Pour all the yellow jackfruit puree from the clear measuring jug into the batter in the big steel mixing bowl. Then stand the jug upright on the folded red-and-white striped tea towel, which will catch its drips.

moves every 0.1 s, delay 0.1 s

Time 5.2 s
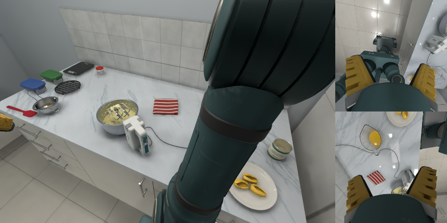C542 R546569368500600500459500409087e522513288 L421554285500600500541500591087e444516204

hold
R500503501502497499500
R500507501504493498500
R500511502506488497500
R500514503509484497460
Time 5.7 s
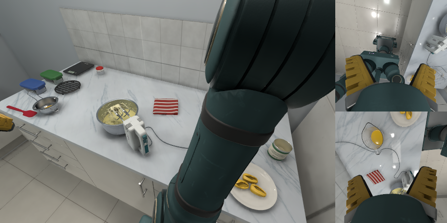C542 R546571369502600504466504406087e522513286 L421554285500600500541500591087e444516204

R500516504511481496460
R500517504511480495460
R500519504511480494473
R499519504512480494500
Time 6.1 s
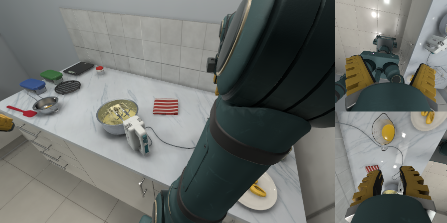C542 R546579371505598520494521402033e524513281 L421554285500600500541500591087e444516204

R499519504512480495500
R500519504512480494500
R500520505512481494500
R500521505512481493500
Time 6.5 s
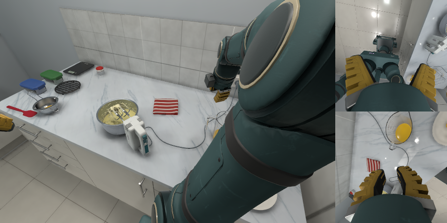C542 R546588372504592539526537411027e528514276 L421554285500600500541500591087e444516204

R500521505512481493500
R500521504513481492500
R500523504513481492500
R500524505513482491500
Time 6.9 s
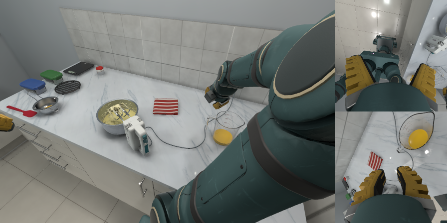C542 R546596374501584554551546427027e535516274 L421554285500600500541500591087e444516204

R500525506513483490500
R500527505513484488500
R500528505513486486500
R500531506513487484500
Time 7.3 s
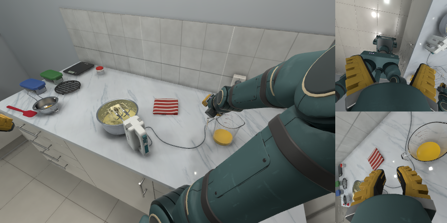C542 R546607377497572569574548453027e545520276 L421554285500600500541500591087e444516204

R499532507510489483500e480497549
R499532506508492483500
R499529505506495483500
R499524504503498485500
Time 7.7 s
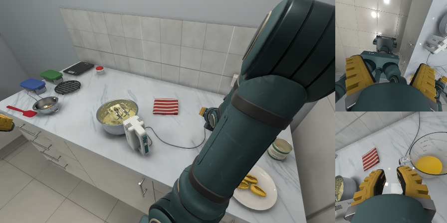C542 R546623379502560580592530475027e537519297 L421554285500600500541500591087e444516204

R500519503501500487500e435513559
R501517503500501488500e437520553
R500519504500502488500e442527549
R500526503498507489500
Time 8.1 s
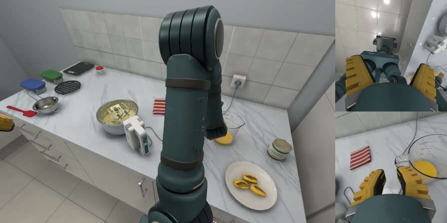C542 R546631381514558580596512476027e511525323 L421554285500600500541500591087e444516204

R500527503498510491500
R500519502499509494500
R500511500499507498500
R500505499
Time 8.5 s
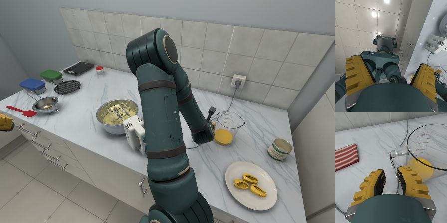C542 R546641382529557577593500464027e492538338 L421554285500600500541500591087e444516204

R501502500500501500500
hold
hold
hold
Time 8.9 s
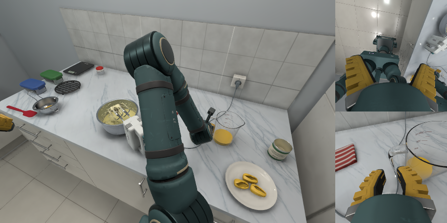C542 R546642382531557576593500462027e490540340 L421554285500600500541500591087e444516204

R502505505
R504510512
R506512517
R507511518
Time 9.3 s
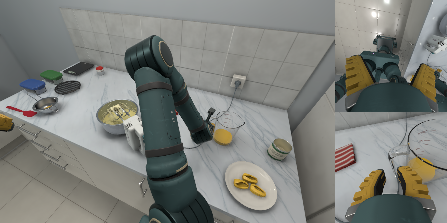C542 R547644384531557576593500462027e490543343 L421554285500600500541500591087e444516204

R507509517
R505507514
R504506512
R504506510
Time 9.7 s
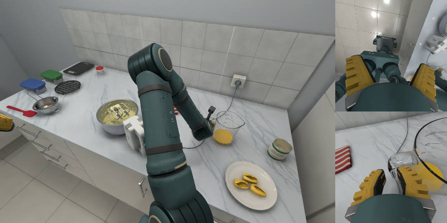C542 R550648392531557576593500462027e490549347 L421554285500600500541500591087e444516204

hold
hold
R500499500
R500500500500500500473
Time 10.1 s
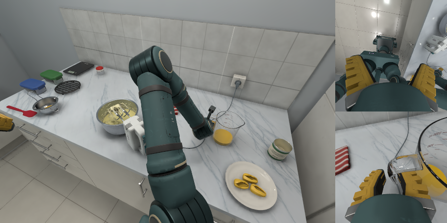C542 R551649394531557576593500462027e490551349 L421554285500600500541500591087e444516204

hold
R500500500
hold
hold
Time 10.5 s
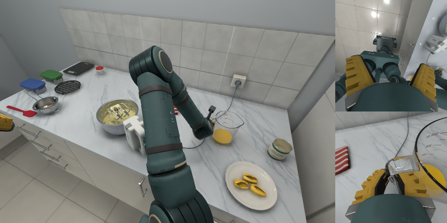C542 R551649394531557576593500462009e490551349 L421554285500600500541500591087e444516204

hold
hold
hold
R500495500499500497500
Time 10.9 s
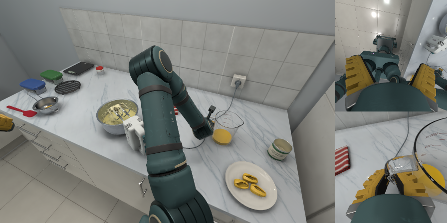C542 R551649394531557576593500462008e490551349 L421554285500600500541500591087e444516204

R501488500498500494500
R501481499498500494500e497484487
R502477498498500495500
R503480498498500496500
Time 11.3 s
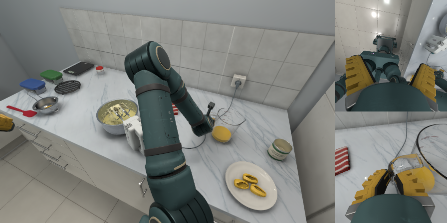C542 R551644394535557574592493462008e488547346 L421554285500600500541500591087e444516204

R502484499
R500491500
hold
hold
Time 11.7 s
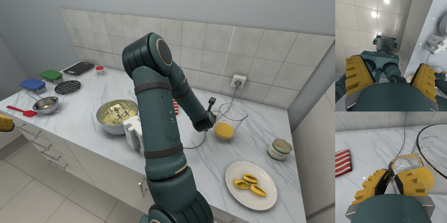C542 R552638394536558574592491463008e489541341 L421554285500600500541500591087e444516204

R494498509
R487495520500500498500
R477493528
R470493531499500497500
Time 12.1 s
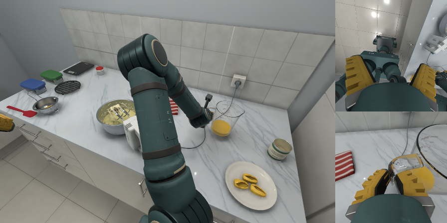C542 R548637399536557574592490462008e486541340 L421554285500600500541500591087e444516204

R462493532499500497500
R457493530499500497500e466509491
R455493527500500497500
R453492525500500497500
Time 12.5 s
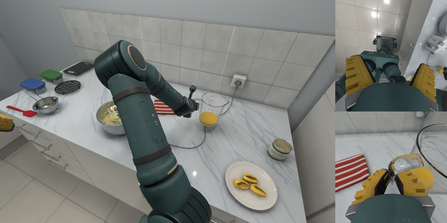C542 R531634413538557573592487462008e474544337 L421554285500600500541500591087e444516204

R453492522
R451492520500500498500
R450491519
R451490518
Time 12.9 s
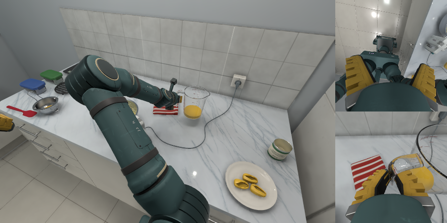C542 R510631423539557572591485462008e457550332 L421554285500600500541500591087e444516204

R452488516501499501500
R452485515502499503500
R451482514502500505500
R451481513503500506500
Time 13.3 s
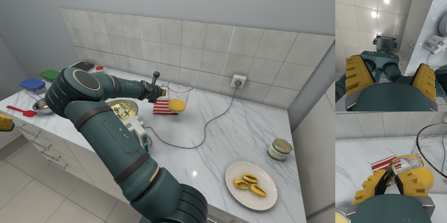C542 R489625430537557574592489462008e447555326 L421554285500600500541500591087e444516204

R452479512503500508500
R454478511504500508500
R455476510504499509500e493501491
R454474509505499510500
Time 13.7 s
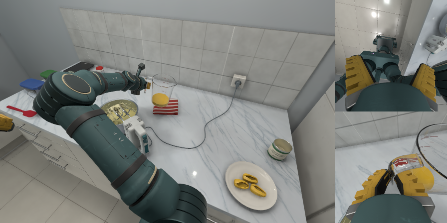C542 R468616435529557577592504462008e444555321 L421554285500600500541500591087e444516204

R454474508505500511500
R454475507505500511500
R452474506505500512500
R452475505505500512500
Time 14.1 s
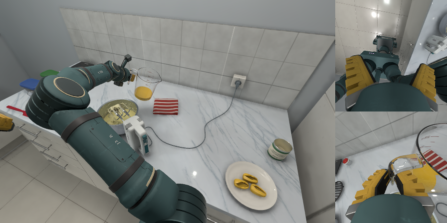C542 R447605439519556581590523463008e441555318 L421554285500600500541500591087e444516204

R452478504505500511500
R451480504506499512500e490513498
R450486502506499513500e488517498
R449493500506500513500
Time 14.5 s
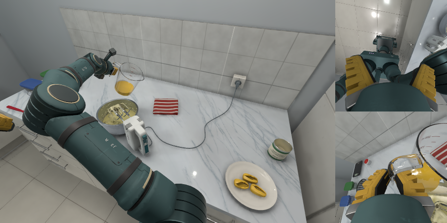C542 R426596441508552585584543466008e438559317 L421554285500600500541500591087e444516204

R449502499506500513500
R451510498506500512500
R458518496505500510500
R466522496504499509500
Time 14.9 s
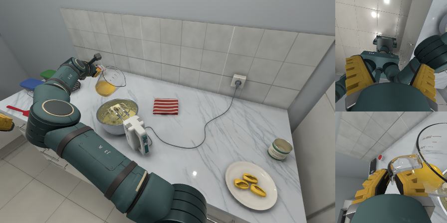C542 R404598440499545589573561470007e432569317 L421554285500600500541500591087e444516204

R474522496503499507500
R482518497502500504500
R491509498501500502500
hold
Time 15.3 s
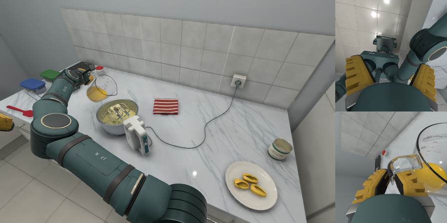C542 R394607439494541591567569473007e428580317 L421554285500600500541500591087e444516204

hold
R501499500
hold
hold
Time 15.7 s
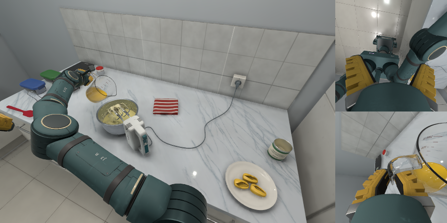C542 R393607439494541591567570473007e428581317 L421554285500600500541500591087e444516204

hold
hold
hold
hold
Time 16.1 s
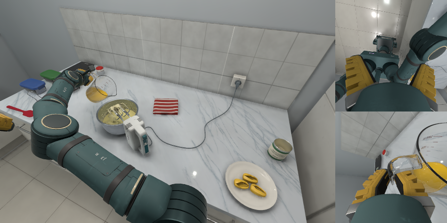C542 R393607439494541591567570473007e428581317 L421554285500600500541500591087e444516204

hold
hold
hold
hold
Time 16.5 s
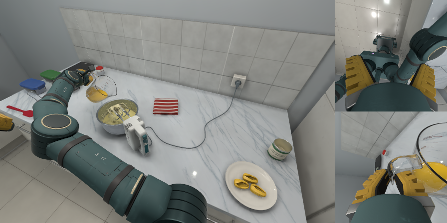C542 R393607439494541591567570473007e428581317 L421554285500600500541500591087e444516204

hold
hold
hold
hold
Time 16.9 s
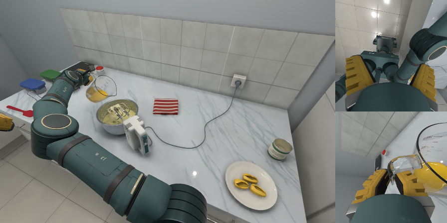C542 R393607439494541591567570473007e428581317 L421554285500600500541500591087e444516204

hold
hold
hold
hold
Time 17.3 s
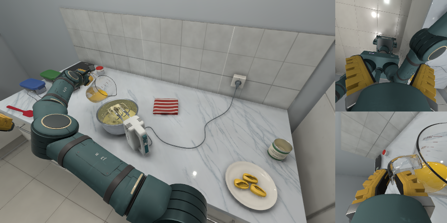C542 R393607439494541591567570473007e428581317 L421554285500600500541500591087e444516204

hold
hold
hold
hold
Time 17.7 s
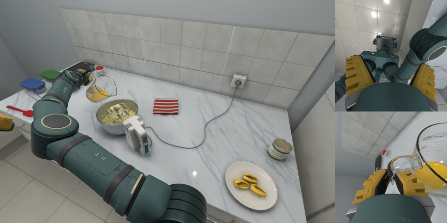C542 R393607439494541591567570473007e428581317 L421554285500600500541500591087e444516204

hold
Re502495501
Re504490503
Re505488504
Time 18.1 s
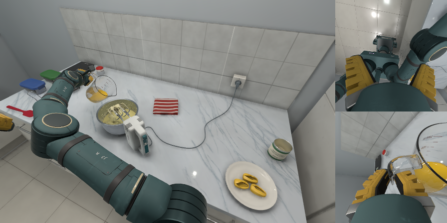C542 R393607439494541591567569473007e429580317 L421554285500600500541500591087e444516204

Re506488504
Re506489504
Re506491504
Re506491504
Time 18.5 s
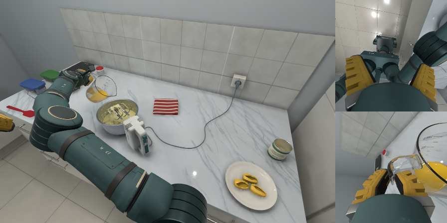C542 R393607439494541591567570473007e431575318 L421554285500600500541500591087e444516204

Re507490505
Re507490505
Re507491505
Re507491506
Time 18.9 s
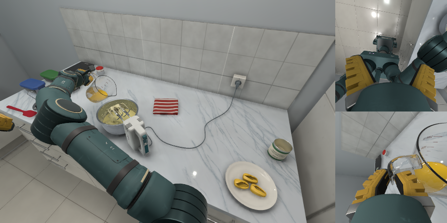C542 R393607439494541591567570473007e434572320 L421554285500600500541500591087e444516204

Re508491506
Re508492507
Re509492507
R500499499500500500500e510491508
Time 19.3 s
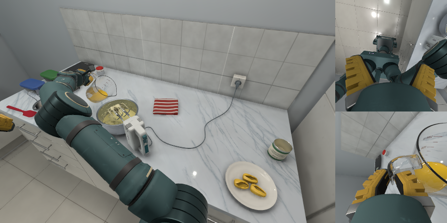C542 R393607439494541591567570473007e437568323 L421554285500600500541500591087e444516204

Re511491509
R501499500500500501500e509493507
R503497498501500504500e503493498
R507495497503500507500e496493488
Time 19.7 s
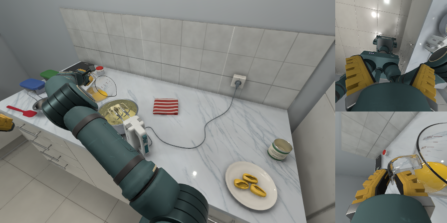C542 R394607439494541591565571473007e441565326 L421554285500600500541500591087e444516204

R510492494505500510500e488494478
R513490493506500512500
R515488492506501513500
R517487492506501514500
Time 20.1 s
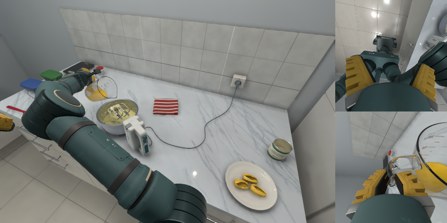C542 R399604437487533594552582479007e436563318 L421554285500600500541500591087e444516204

R517484491506501515500
R518481491507501516500
R518481491507501515500
R518485492507500514500
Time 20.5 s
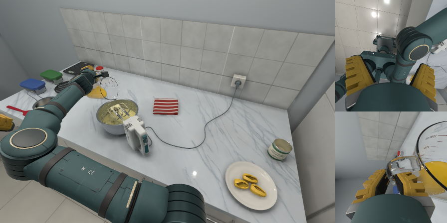C542 R406598433481521596532594486007e423579303 L421554285500600500541500591087e444516204

R518488493507500513500
R518491493506500512500
R519492493505501512500
R518493493505501512500
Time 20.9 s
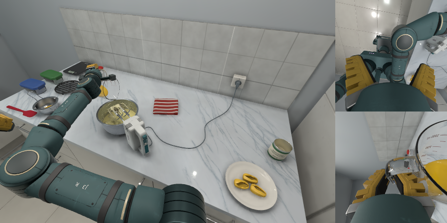C542 R414593429478508597512599495007e419592298 L421554285500600500541500591087e444516204

R518494493505500512500
R518496494505500511500
R518496494505500511500
R518497493505501511500
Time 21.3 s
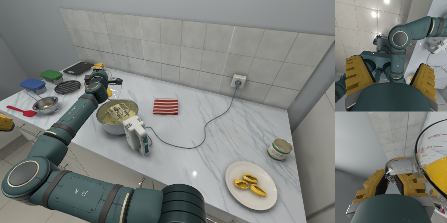C542 R421591426478497597495600502007e418599296 L421554285500600500541500591087e444516204

R518498493505501511500
R518499493505500511500
R516499494504500510500
R514500494504500509500
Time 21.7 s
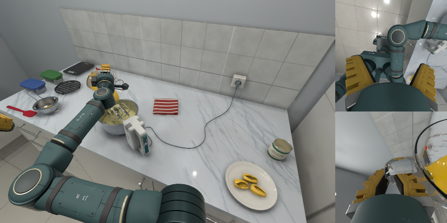C542 R428590424479488597480598508007e418606295 L421554285500600500541500591087e444516204

R513500494504500508500
R511500496503500507500e501515499
R510501497503501507500e501512499
R509502497502501506500e501510499
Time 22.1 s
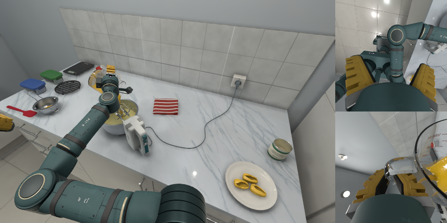C542 R434590421481480596467593514007e418612294 L421554285500600500541500591087e444516204

R507501497502500505500e501508500
R506501497502500505500
R506501498502500505500
R506501498502500504500e500499500
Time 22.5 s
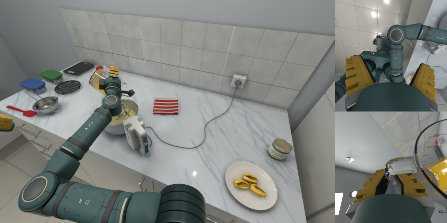C542 R437591420483476596461591516007e418616294 L421554285500600500541500591087e444516204

R505501498501500504500e499494499
R504500498501500503500e499494499
R504500498501500503500
R503500499501500503500
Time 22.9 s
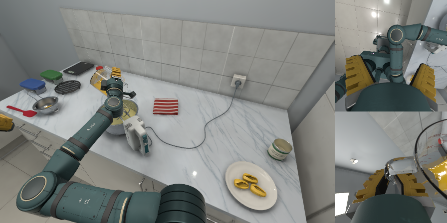C542 R440591419485473595456588518007e418614294 L421554285500600500541500591087e444516204

R503501499501500503500
R503501499501500502500
R503500499501500502500
R503500499501500502500
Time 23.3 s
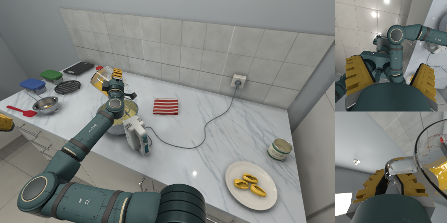C542 R441592418485471595453586519007e418615294 L421554285500600500541500591087e444516204

R503500499501500502500
R502500499501500502500e499498498
R502500499501500502500e499492500
R502500499501500502500e499492500
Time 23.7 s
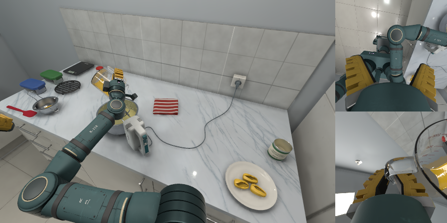C542 R442592418486470594451585520007e418616294 L421554285500600500541500591087e444516204

R502501499501500502500e499497498
R502501499e500499500
R502500499500500502500e500502499
R502500499e500503499
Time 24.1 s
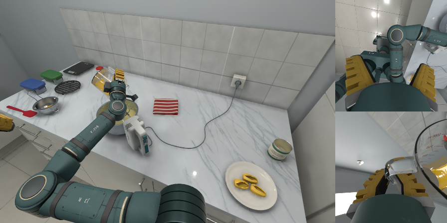C542 R443593418487468594449583521007e418614293 L421554285500600500541500591087e444516204

R502500499501500502500e500503499
R502500499e500501500
hold
hold
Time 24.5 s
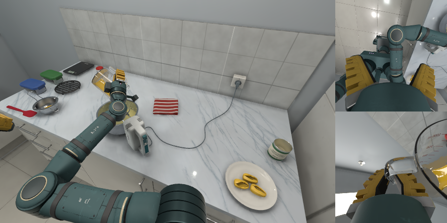C542 R444593417487468594447582521007e418614293 L421554285500600500541500591087e444516204

hold
hold
R500500500
hold
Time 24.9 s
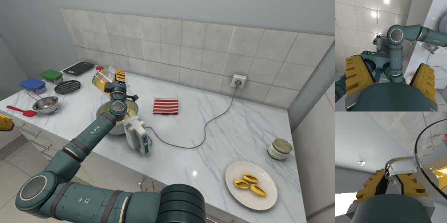C542 R444593417487468594447582521007e418614293 L421554285500600500541500591087e444516204

hold
hold
hold
hold
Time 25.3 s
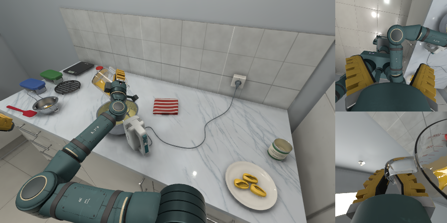C542 R444593417487468594447582521007e418614293 L421554285500600500541500591087e444516204

hold
hold
hold
hold
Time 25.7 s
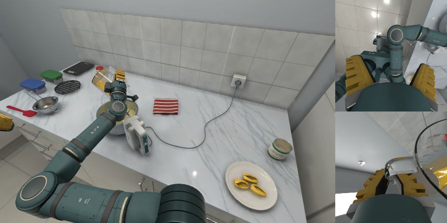C542 R444593417487468594447582521007e418614293 L421554285500600500541500591087e444516204

hold
hold
hold
hold
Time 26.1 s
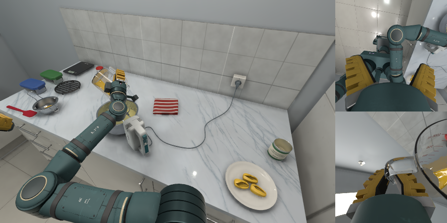C542 R444593417487468594447582521007e418614293 L421554285500600500541500591087e444516204

hold
hold
hold
hold
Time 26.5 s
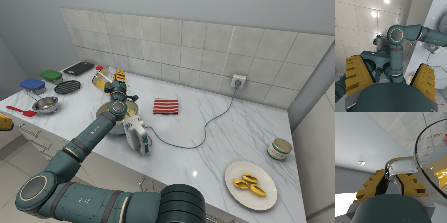C542 R444593417487468594447582521007e418614293 L421554285500600500541500591087e444516204

hold
hold
hold
hold
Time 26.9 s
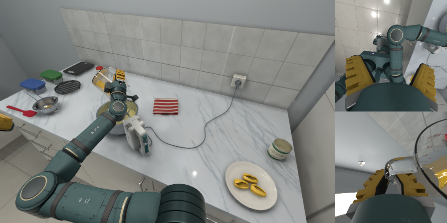C542 R444593417487468594447582521007e418614293 L421554285500600500541500591087e444516204

hold
hold
hold
hold
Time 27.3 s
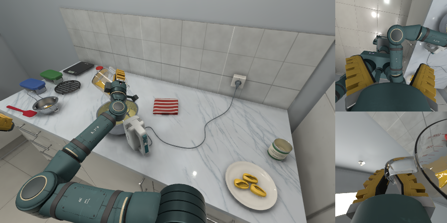C542 R444593417487468594447582521007e418614293 L421554285500600500541500591087e444516204

hold
hold
hold
hold
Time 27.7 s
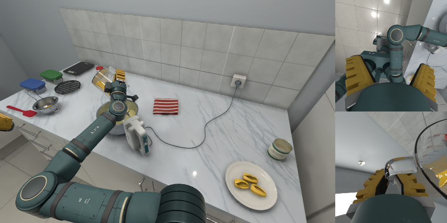C542 R444593417487468594447582521007e418614293 L421554285500600500541500591087e444516204

hold
hold
hold
hold
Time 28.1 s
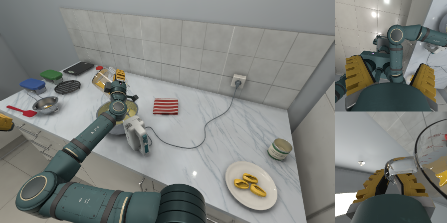C542 R444593417487468594447582521007e418614293 L421554285500600500541500591087e444516204

hold
hold
hold
hold
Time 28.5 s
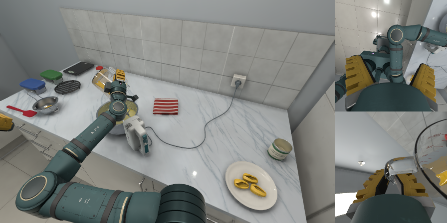C542 R444593417487468594447582521007e418614293 L421554285500600500541500591087e444516204

hold
hold
hold
hold
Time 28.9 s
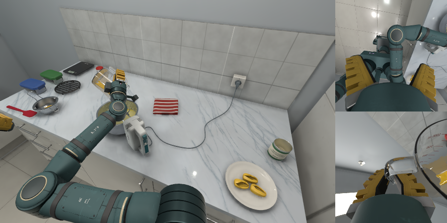C542 R444593417487468594447582521007e418614293 L421554285500600500541500591087e444516204

hold
hold
hold
hold
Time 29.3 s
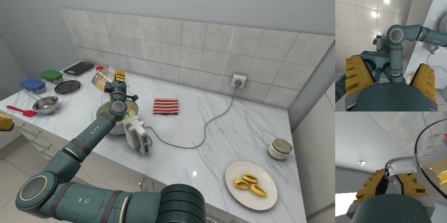C542 R444593417487468594447582521007e418614293 L421554285500600500541500591087e444516204

hold
hold
hold
hold
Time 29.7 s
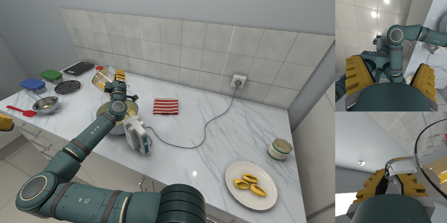C542 R444593417487468594447582521007e418614293 L421554285500600500541500591087e444516204

hold
hold
hold
hold
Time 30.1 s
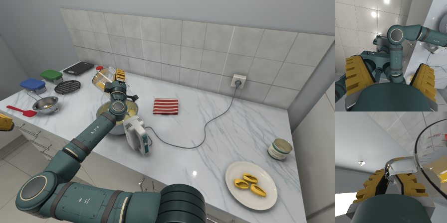C542 R444593417487468594447582521007e418614293 L421554285500600500541500591087e444516204

hold
hold
hold
hold
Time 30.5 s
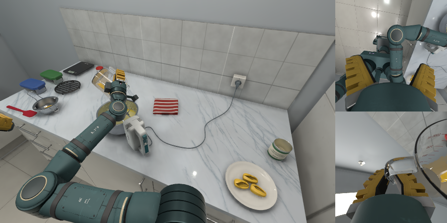C542 R444593417487468594447582521007e418614293 L421554285500600500541500591087e444516204

hold
hold
hold
hold
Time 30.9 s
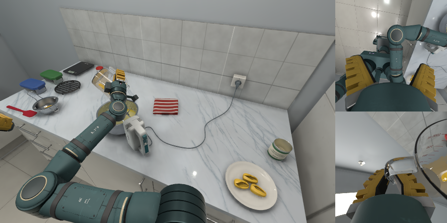C542 R444593417487468594447582521007e418614293 L421554285500600500541500591087e444516204

hold
hold
hold
hold
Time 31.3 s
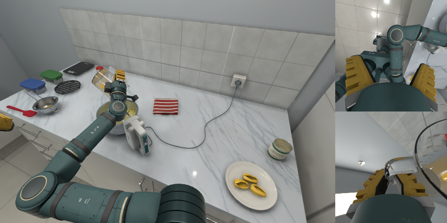C542 R444593417487468594447582521007e418614293 L421554285500600500541500591087e444516204

hold
hold
hold
hold
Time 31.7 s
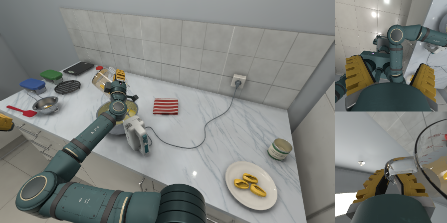C542 R444593417487468594447582521007e418614293 L421554285500600500541500591087e444516204

hold
hold
hold
hold
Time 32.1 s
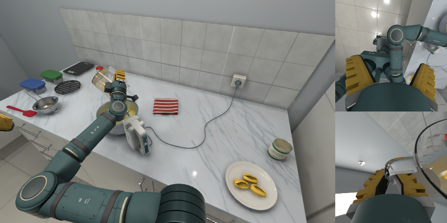C542 R444593417487468594447582521007e418614293 L421554285500600500541500591087e444516204

hold
hold
hold
hold
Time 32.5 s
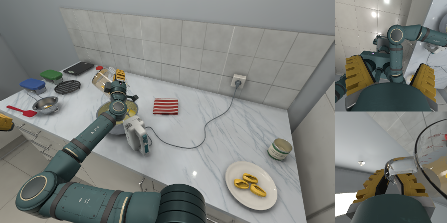C542 R444593417487468594447582521007e418614293 L421554285500600500541500591087e444516204

hold
hold
hold
hold
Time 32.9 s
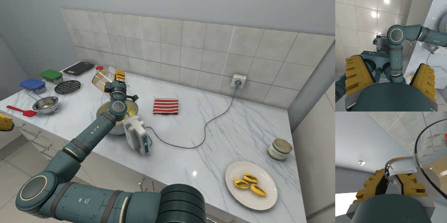C542 R444593417487468594447582521007e418614293 L421554285500600500541500591087e444516204

hold
hold
hold
hold
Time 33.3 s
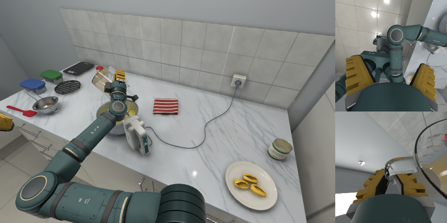C542 R444593417487468594447582521007e418614293 L421554285500600500541500591087e444516204

hold
hold
hold
hold
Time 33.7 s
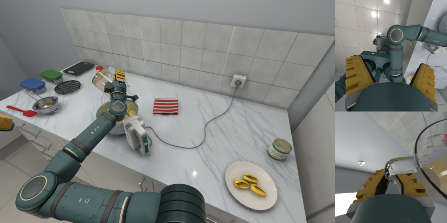C542 R444593417487468594447582521007e418614293 L421554285500600500541500591087e444516204

hold
hold
hold
hold
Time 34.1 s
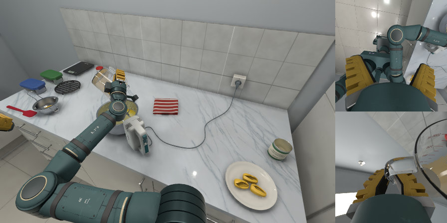C542 R444593417487468594447582521007e418614293 L421554285500600500541500591087e444516204

hold
hold
hold
hold
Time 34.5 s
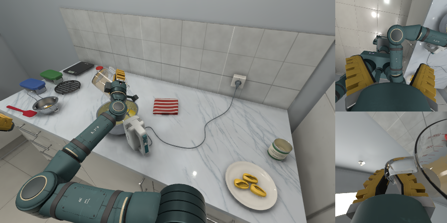C542 R444593417487468594447582521007e418614293 L421554285500600500541500591087e444516204

hold
hold
hold
hold
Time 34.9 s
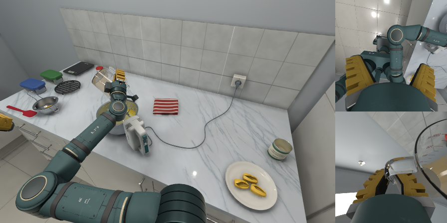C542 R444593417487468594447582521007e418614293 L421554285500600500541500591087e444516204

hold
hold
hold
hold
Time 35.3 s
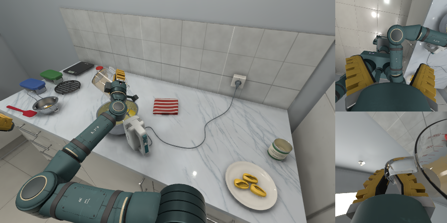C542 R444593417487468594447582521007e418614293 L421554285500600500541500591087e444516204

hold
hold
hold
hold
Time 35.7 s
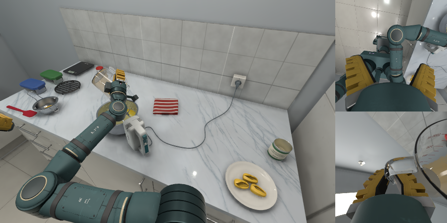C542 R444593417487468594447582521007e418614293 L421554285500600500541500591087e444516204

hold
hold
hold
hold
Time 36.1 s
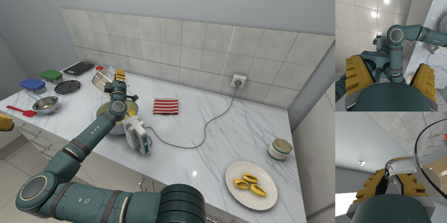C542 R444593417487468594447582521007e418614293 L421554285500600500541500591087e444516204

hold
hold
hold
hold
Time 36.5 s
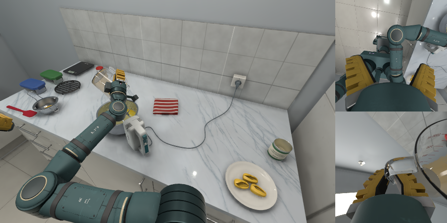C542 R444593417487468594447582521007e418614293 L421554285500600500541500591087e444516204

hold
hold
hold
hold
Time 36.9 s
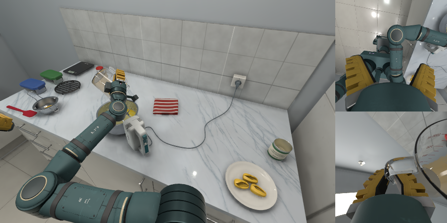C542 R444593417487468594447582521007e418614293 L421554285500600500541500591087e444516204

hold
hold
hold
hold
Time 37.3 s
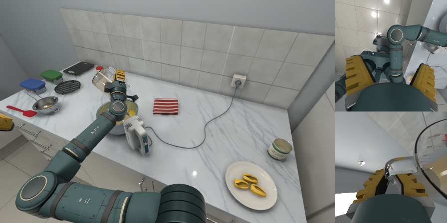C542 R444593417487468594447582521007e418614293 L421554285500600500541500591087e444516204

hold
hold
hold
hold
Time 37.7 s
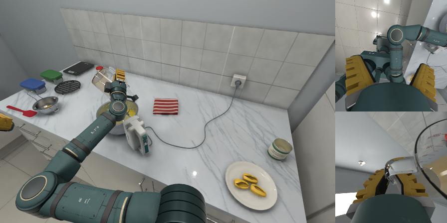C542 R444593417487468594447582521007e418614293 L421554285500600500541500591087e444516204

hold
hold
hold
hold
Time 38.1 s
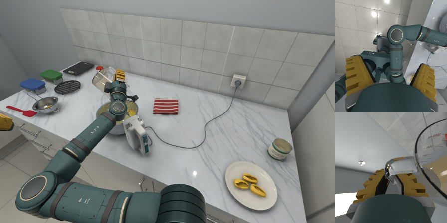C542 R444593417487468594447582521007e418614293 L421554285500600500541500591087e444516204

hold
hold
hold
hold
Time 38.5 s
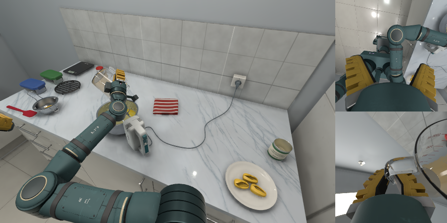C542 R444593417487468594447582521007e418614293 L421554285500600500541500591087e444516204

hold
hold
hold
hold
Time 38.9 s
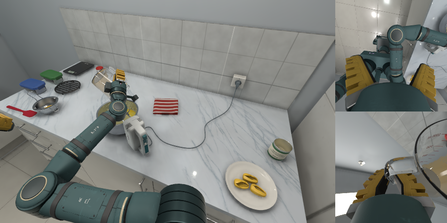C542 R444593417487468594447582521007e418614293 L421554285500600500541500591087e444516204

hold
hold
hold
hold
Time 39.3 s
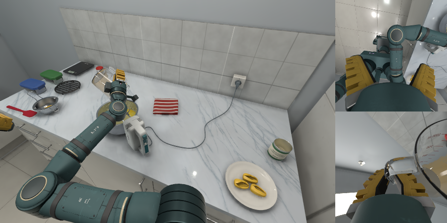C542 R444593417487468594447582521007e418614293 L421554285500600500541500591087e444516204

hold
hold
hold
hold
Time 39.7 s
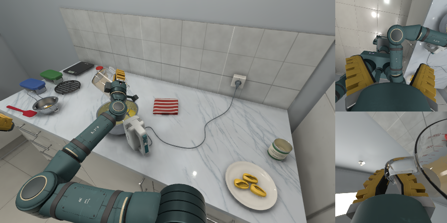C542 R444593417487468594447582521007e418614293 L421554285500600500541500591087e444516204

hold
hold
hold
hold
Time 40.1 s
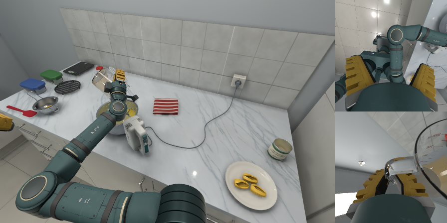C542 R444593417487468594447582521007e418614293 L421554285500600500541500591087e444516204

hold
hold
hold
hold
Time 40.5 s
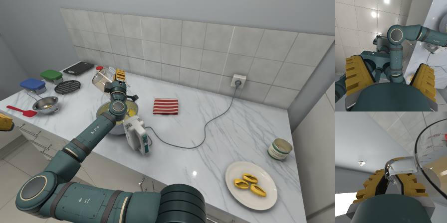C542 R444593417487468594447582521007e418614293 L421554285500600500541500591087e444516204

hold
hold
hold
hold
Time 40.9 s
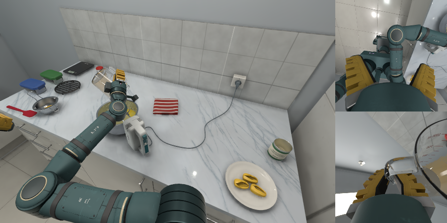C542 R444593417487468594447582521007e418614293 L421554285500600500541500591087e444516204

hold
hold
hold
hold
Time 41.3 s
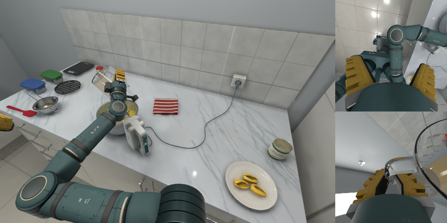C542 R444593417487468594447582521007e418614293 L421554285500600500541500591087e444516204

hold
hold
hold
hold
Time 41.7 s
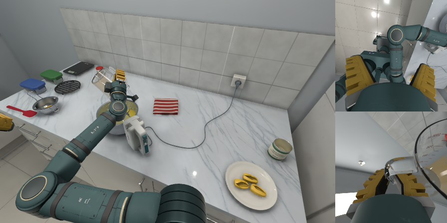C542 R444593417487468594447582521007e418614293 L421554285500600500541500591087e444516204

hold
hold
hold
hold
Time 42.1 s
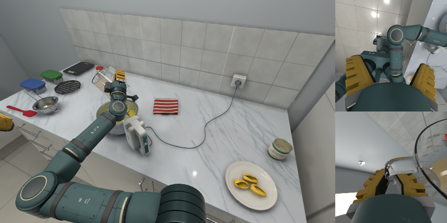C542 R444593417487468594447582521007e418614293 L421554285500600500541500591087e444516204

hold
hold
hold
hold
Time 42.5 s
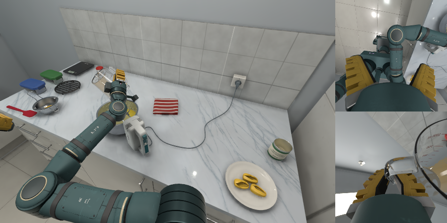C542 R444593417487468594447582521007e418614293 L421554285500600500541500591087e444516204

hold
hold
hold
hold
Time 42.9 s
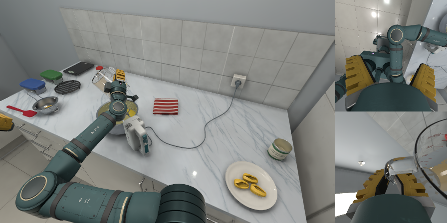C542 R444593417487468594447582521007e418614293 L421554285500600500541500591087e444516204

hold
R494497502499500497500
R488495505497500492500
R482494507495500488500
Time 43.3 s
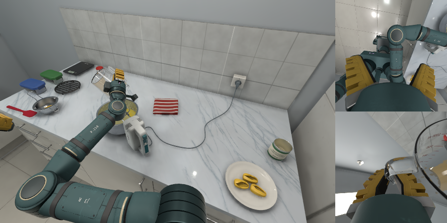C542 R442592418486469594451585520007e418614293 L421554285500600500541500591087e444516204

R477494509494500486500
R473495510493500484500
R473497511493500483500
R472499511493499483500
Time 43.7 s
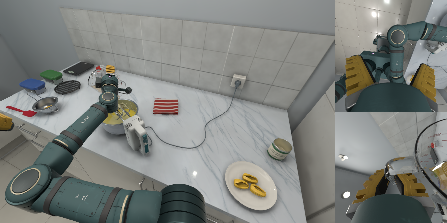C542 R432590422481482597472595512007e417605294 L421554285500600500541500591087e444516204

R471501511493499483500
R471503511493500483500
R472506511492500483500
R472508511492500483500
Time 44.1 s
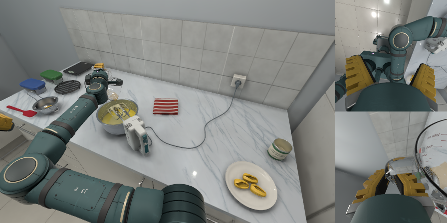C542 R419591427478498598497600501007e418595296 L421554285500600500541500591087e444516204

R473509511493500483500
R475512510493500483500
R476514510492499482500
R478515508492499483500
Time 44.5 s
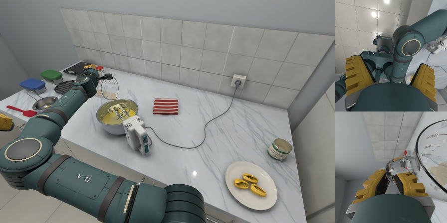C542 R407596432480515597524597490007e421584300 L421554285500600500541500591087e444516204

R480516508493500483500
R481516507493500483500
R481515507492499483500
R482511506492499483500
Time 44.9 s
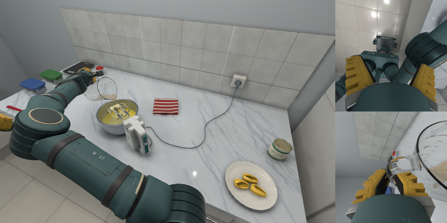C542 R400603436486528595546587481007e429570310 L421554285500600500541500591087e444516204

R487506509493499483500
R504496520493498485500
R523487532494497486500
R536486534494494486500
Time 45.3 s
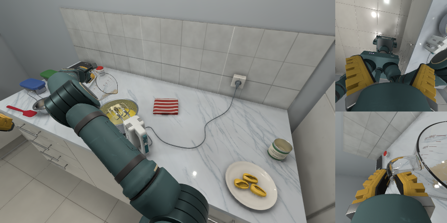C542 R397604443494542591567569473007e443563327 L421554285500600500541500591087e444516204

R542492530494492484500
R542500522495490484500
R540506514496489484500
R541512508497489484500
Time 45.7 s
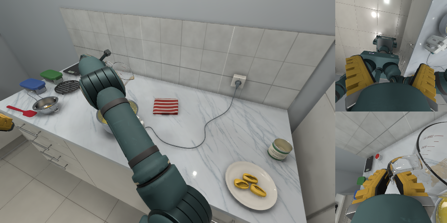C542 R415601455493550586584549478007e458560340 L421554285500600500541500591087e444516204

R542515502497488486500
R543519498498488486500
R541520494499487486500
R541523491499487485500
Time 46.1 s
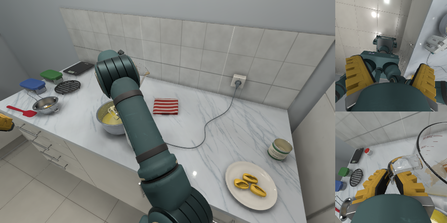C542 R433608455489555583595529493007e468553342 L421554285500600500541500591087e444516204

R541524489499487486500
R539525487500487487500
R537524486501487488500e475503488
R539525484502486489500e475508491
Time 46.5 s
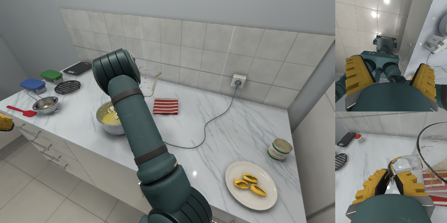C542 R448618451485557581599512511007e469549339 L421554285500600500541500591087e443516204

R541525484503485490500
R540524484503485492500
R538525483502484494500
R529521484501485496500
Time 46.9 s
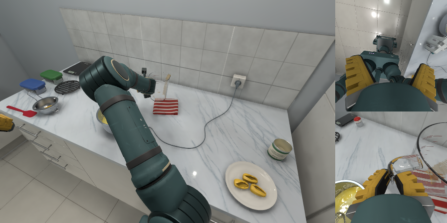C542 R468630443473557578593496535007e462553338 L421554285500600500541500591087e444516204

R520516487501487498500
R515515489500490499500
R512516492499492500500
R508516495500495500500
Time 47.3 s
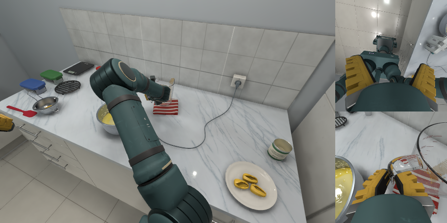C542 R477638437461557572585493551007e465557343 L421554285500600500541500591087e444516204

R504514498
R501512500500500500500
R501510500
R501506500
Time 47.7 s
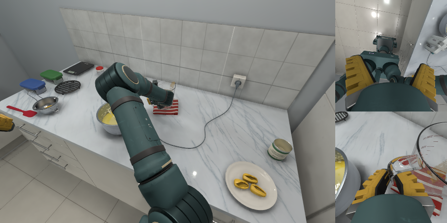C542 R478643437459557571584494554007e466561346 L421554285500600500541500591087e444516204

hold
hold
R500500500500500500516
hold
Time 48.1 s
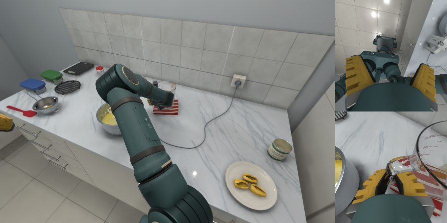C542 R479645437459558571584493554007e466562347 L421554285500600500541500591087e444516204

hold
hold
hold
hold
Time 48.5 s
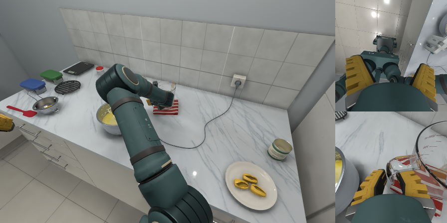C542 R479645437459558571584493554022e466562347 L421554285500600500541500591087e444516204

R500500499
R503498494
R507494487
R512489480
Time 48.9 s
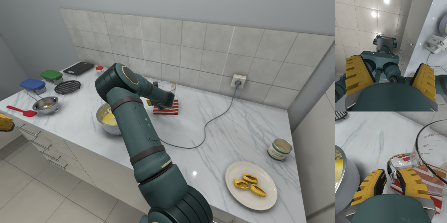C542 R479645436459558571584493554024e466562346 L421554285500600500541500591087e444516204

R515485475500500500540
R516479472500500501540
R518473470500500500540
R516467473500500500540
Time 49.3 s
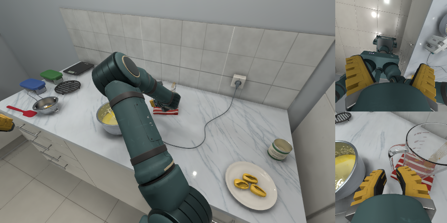C542 R485638425459557571584493554024e468552341 L421554285500600500541500591087e444516204

R512463479500500500540
R509467486499500500535
R506476491e511480483
R503486496
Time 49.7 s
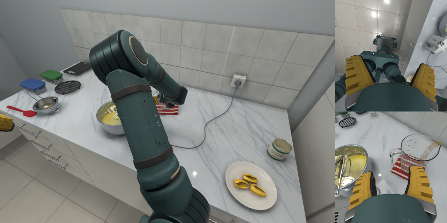C542 R491622415459557571584494554066e476537331 L421554285500600500541500591087e444516204

hold
hold
hold
hold
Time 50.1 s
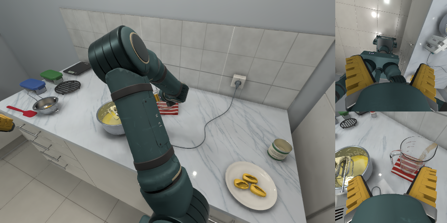C542 R492620414459558571584494554087e477534328 L421554285500600500541500591087e444516204

hold
hold
hold
hold
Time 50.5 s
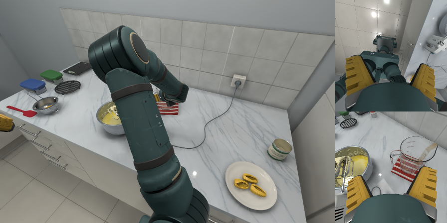C542 R491620415459558571584494554087e477534329 L421554285500600500541500591087e444516204

hold
hold
hold
hold
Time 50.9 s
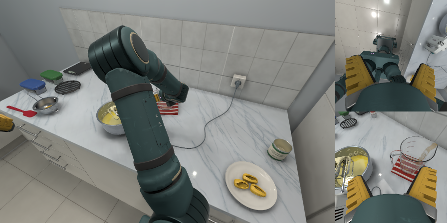C542 R491620415459558571584494554087e477534329 L421554285500600500541500591087e444516204

hold
hold
hold
hold
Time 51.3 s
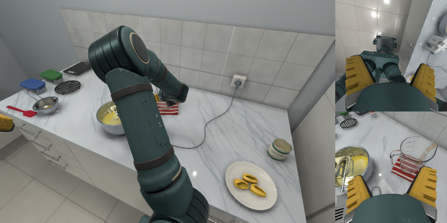C542 R491620415459558571584494554087e477534329 L421554285500600500541500591087e444516204

hold
hold
hold
hold
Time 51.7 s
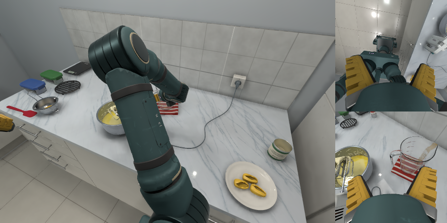C542 R491620415459558571584494554087e477534329 L421554285500600500541500591087e444516204

done
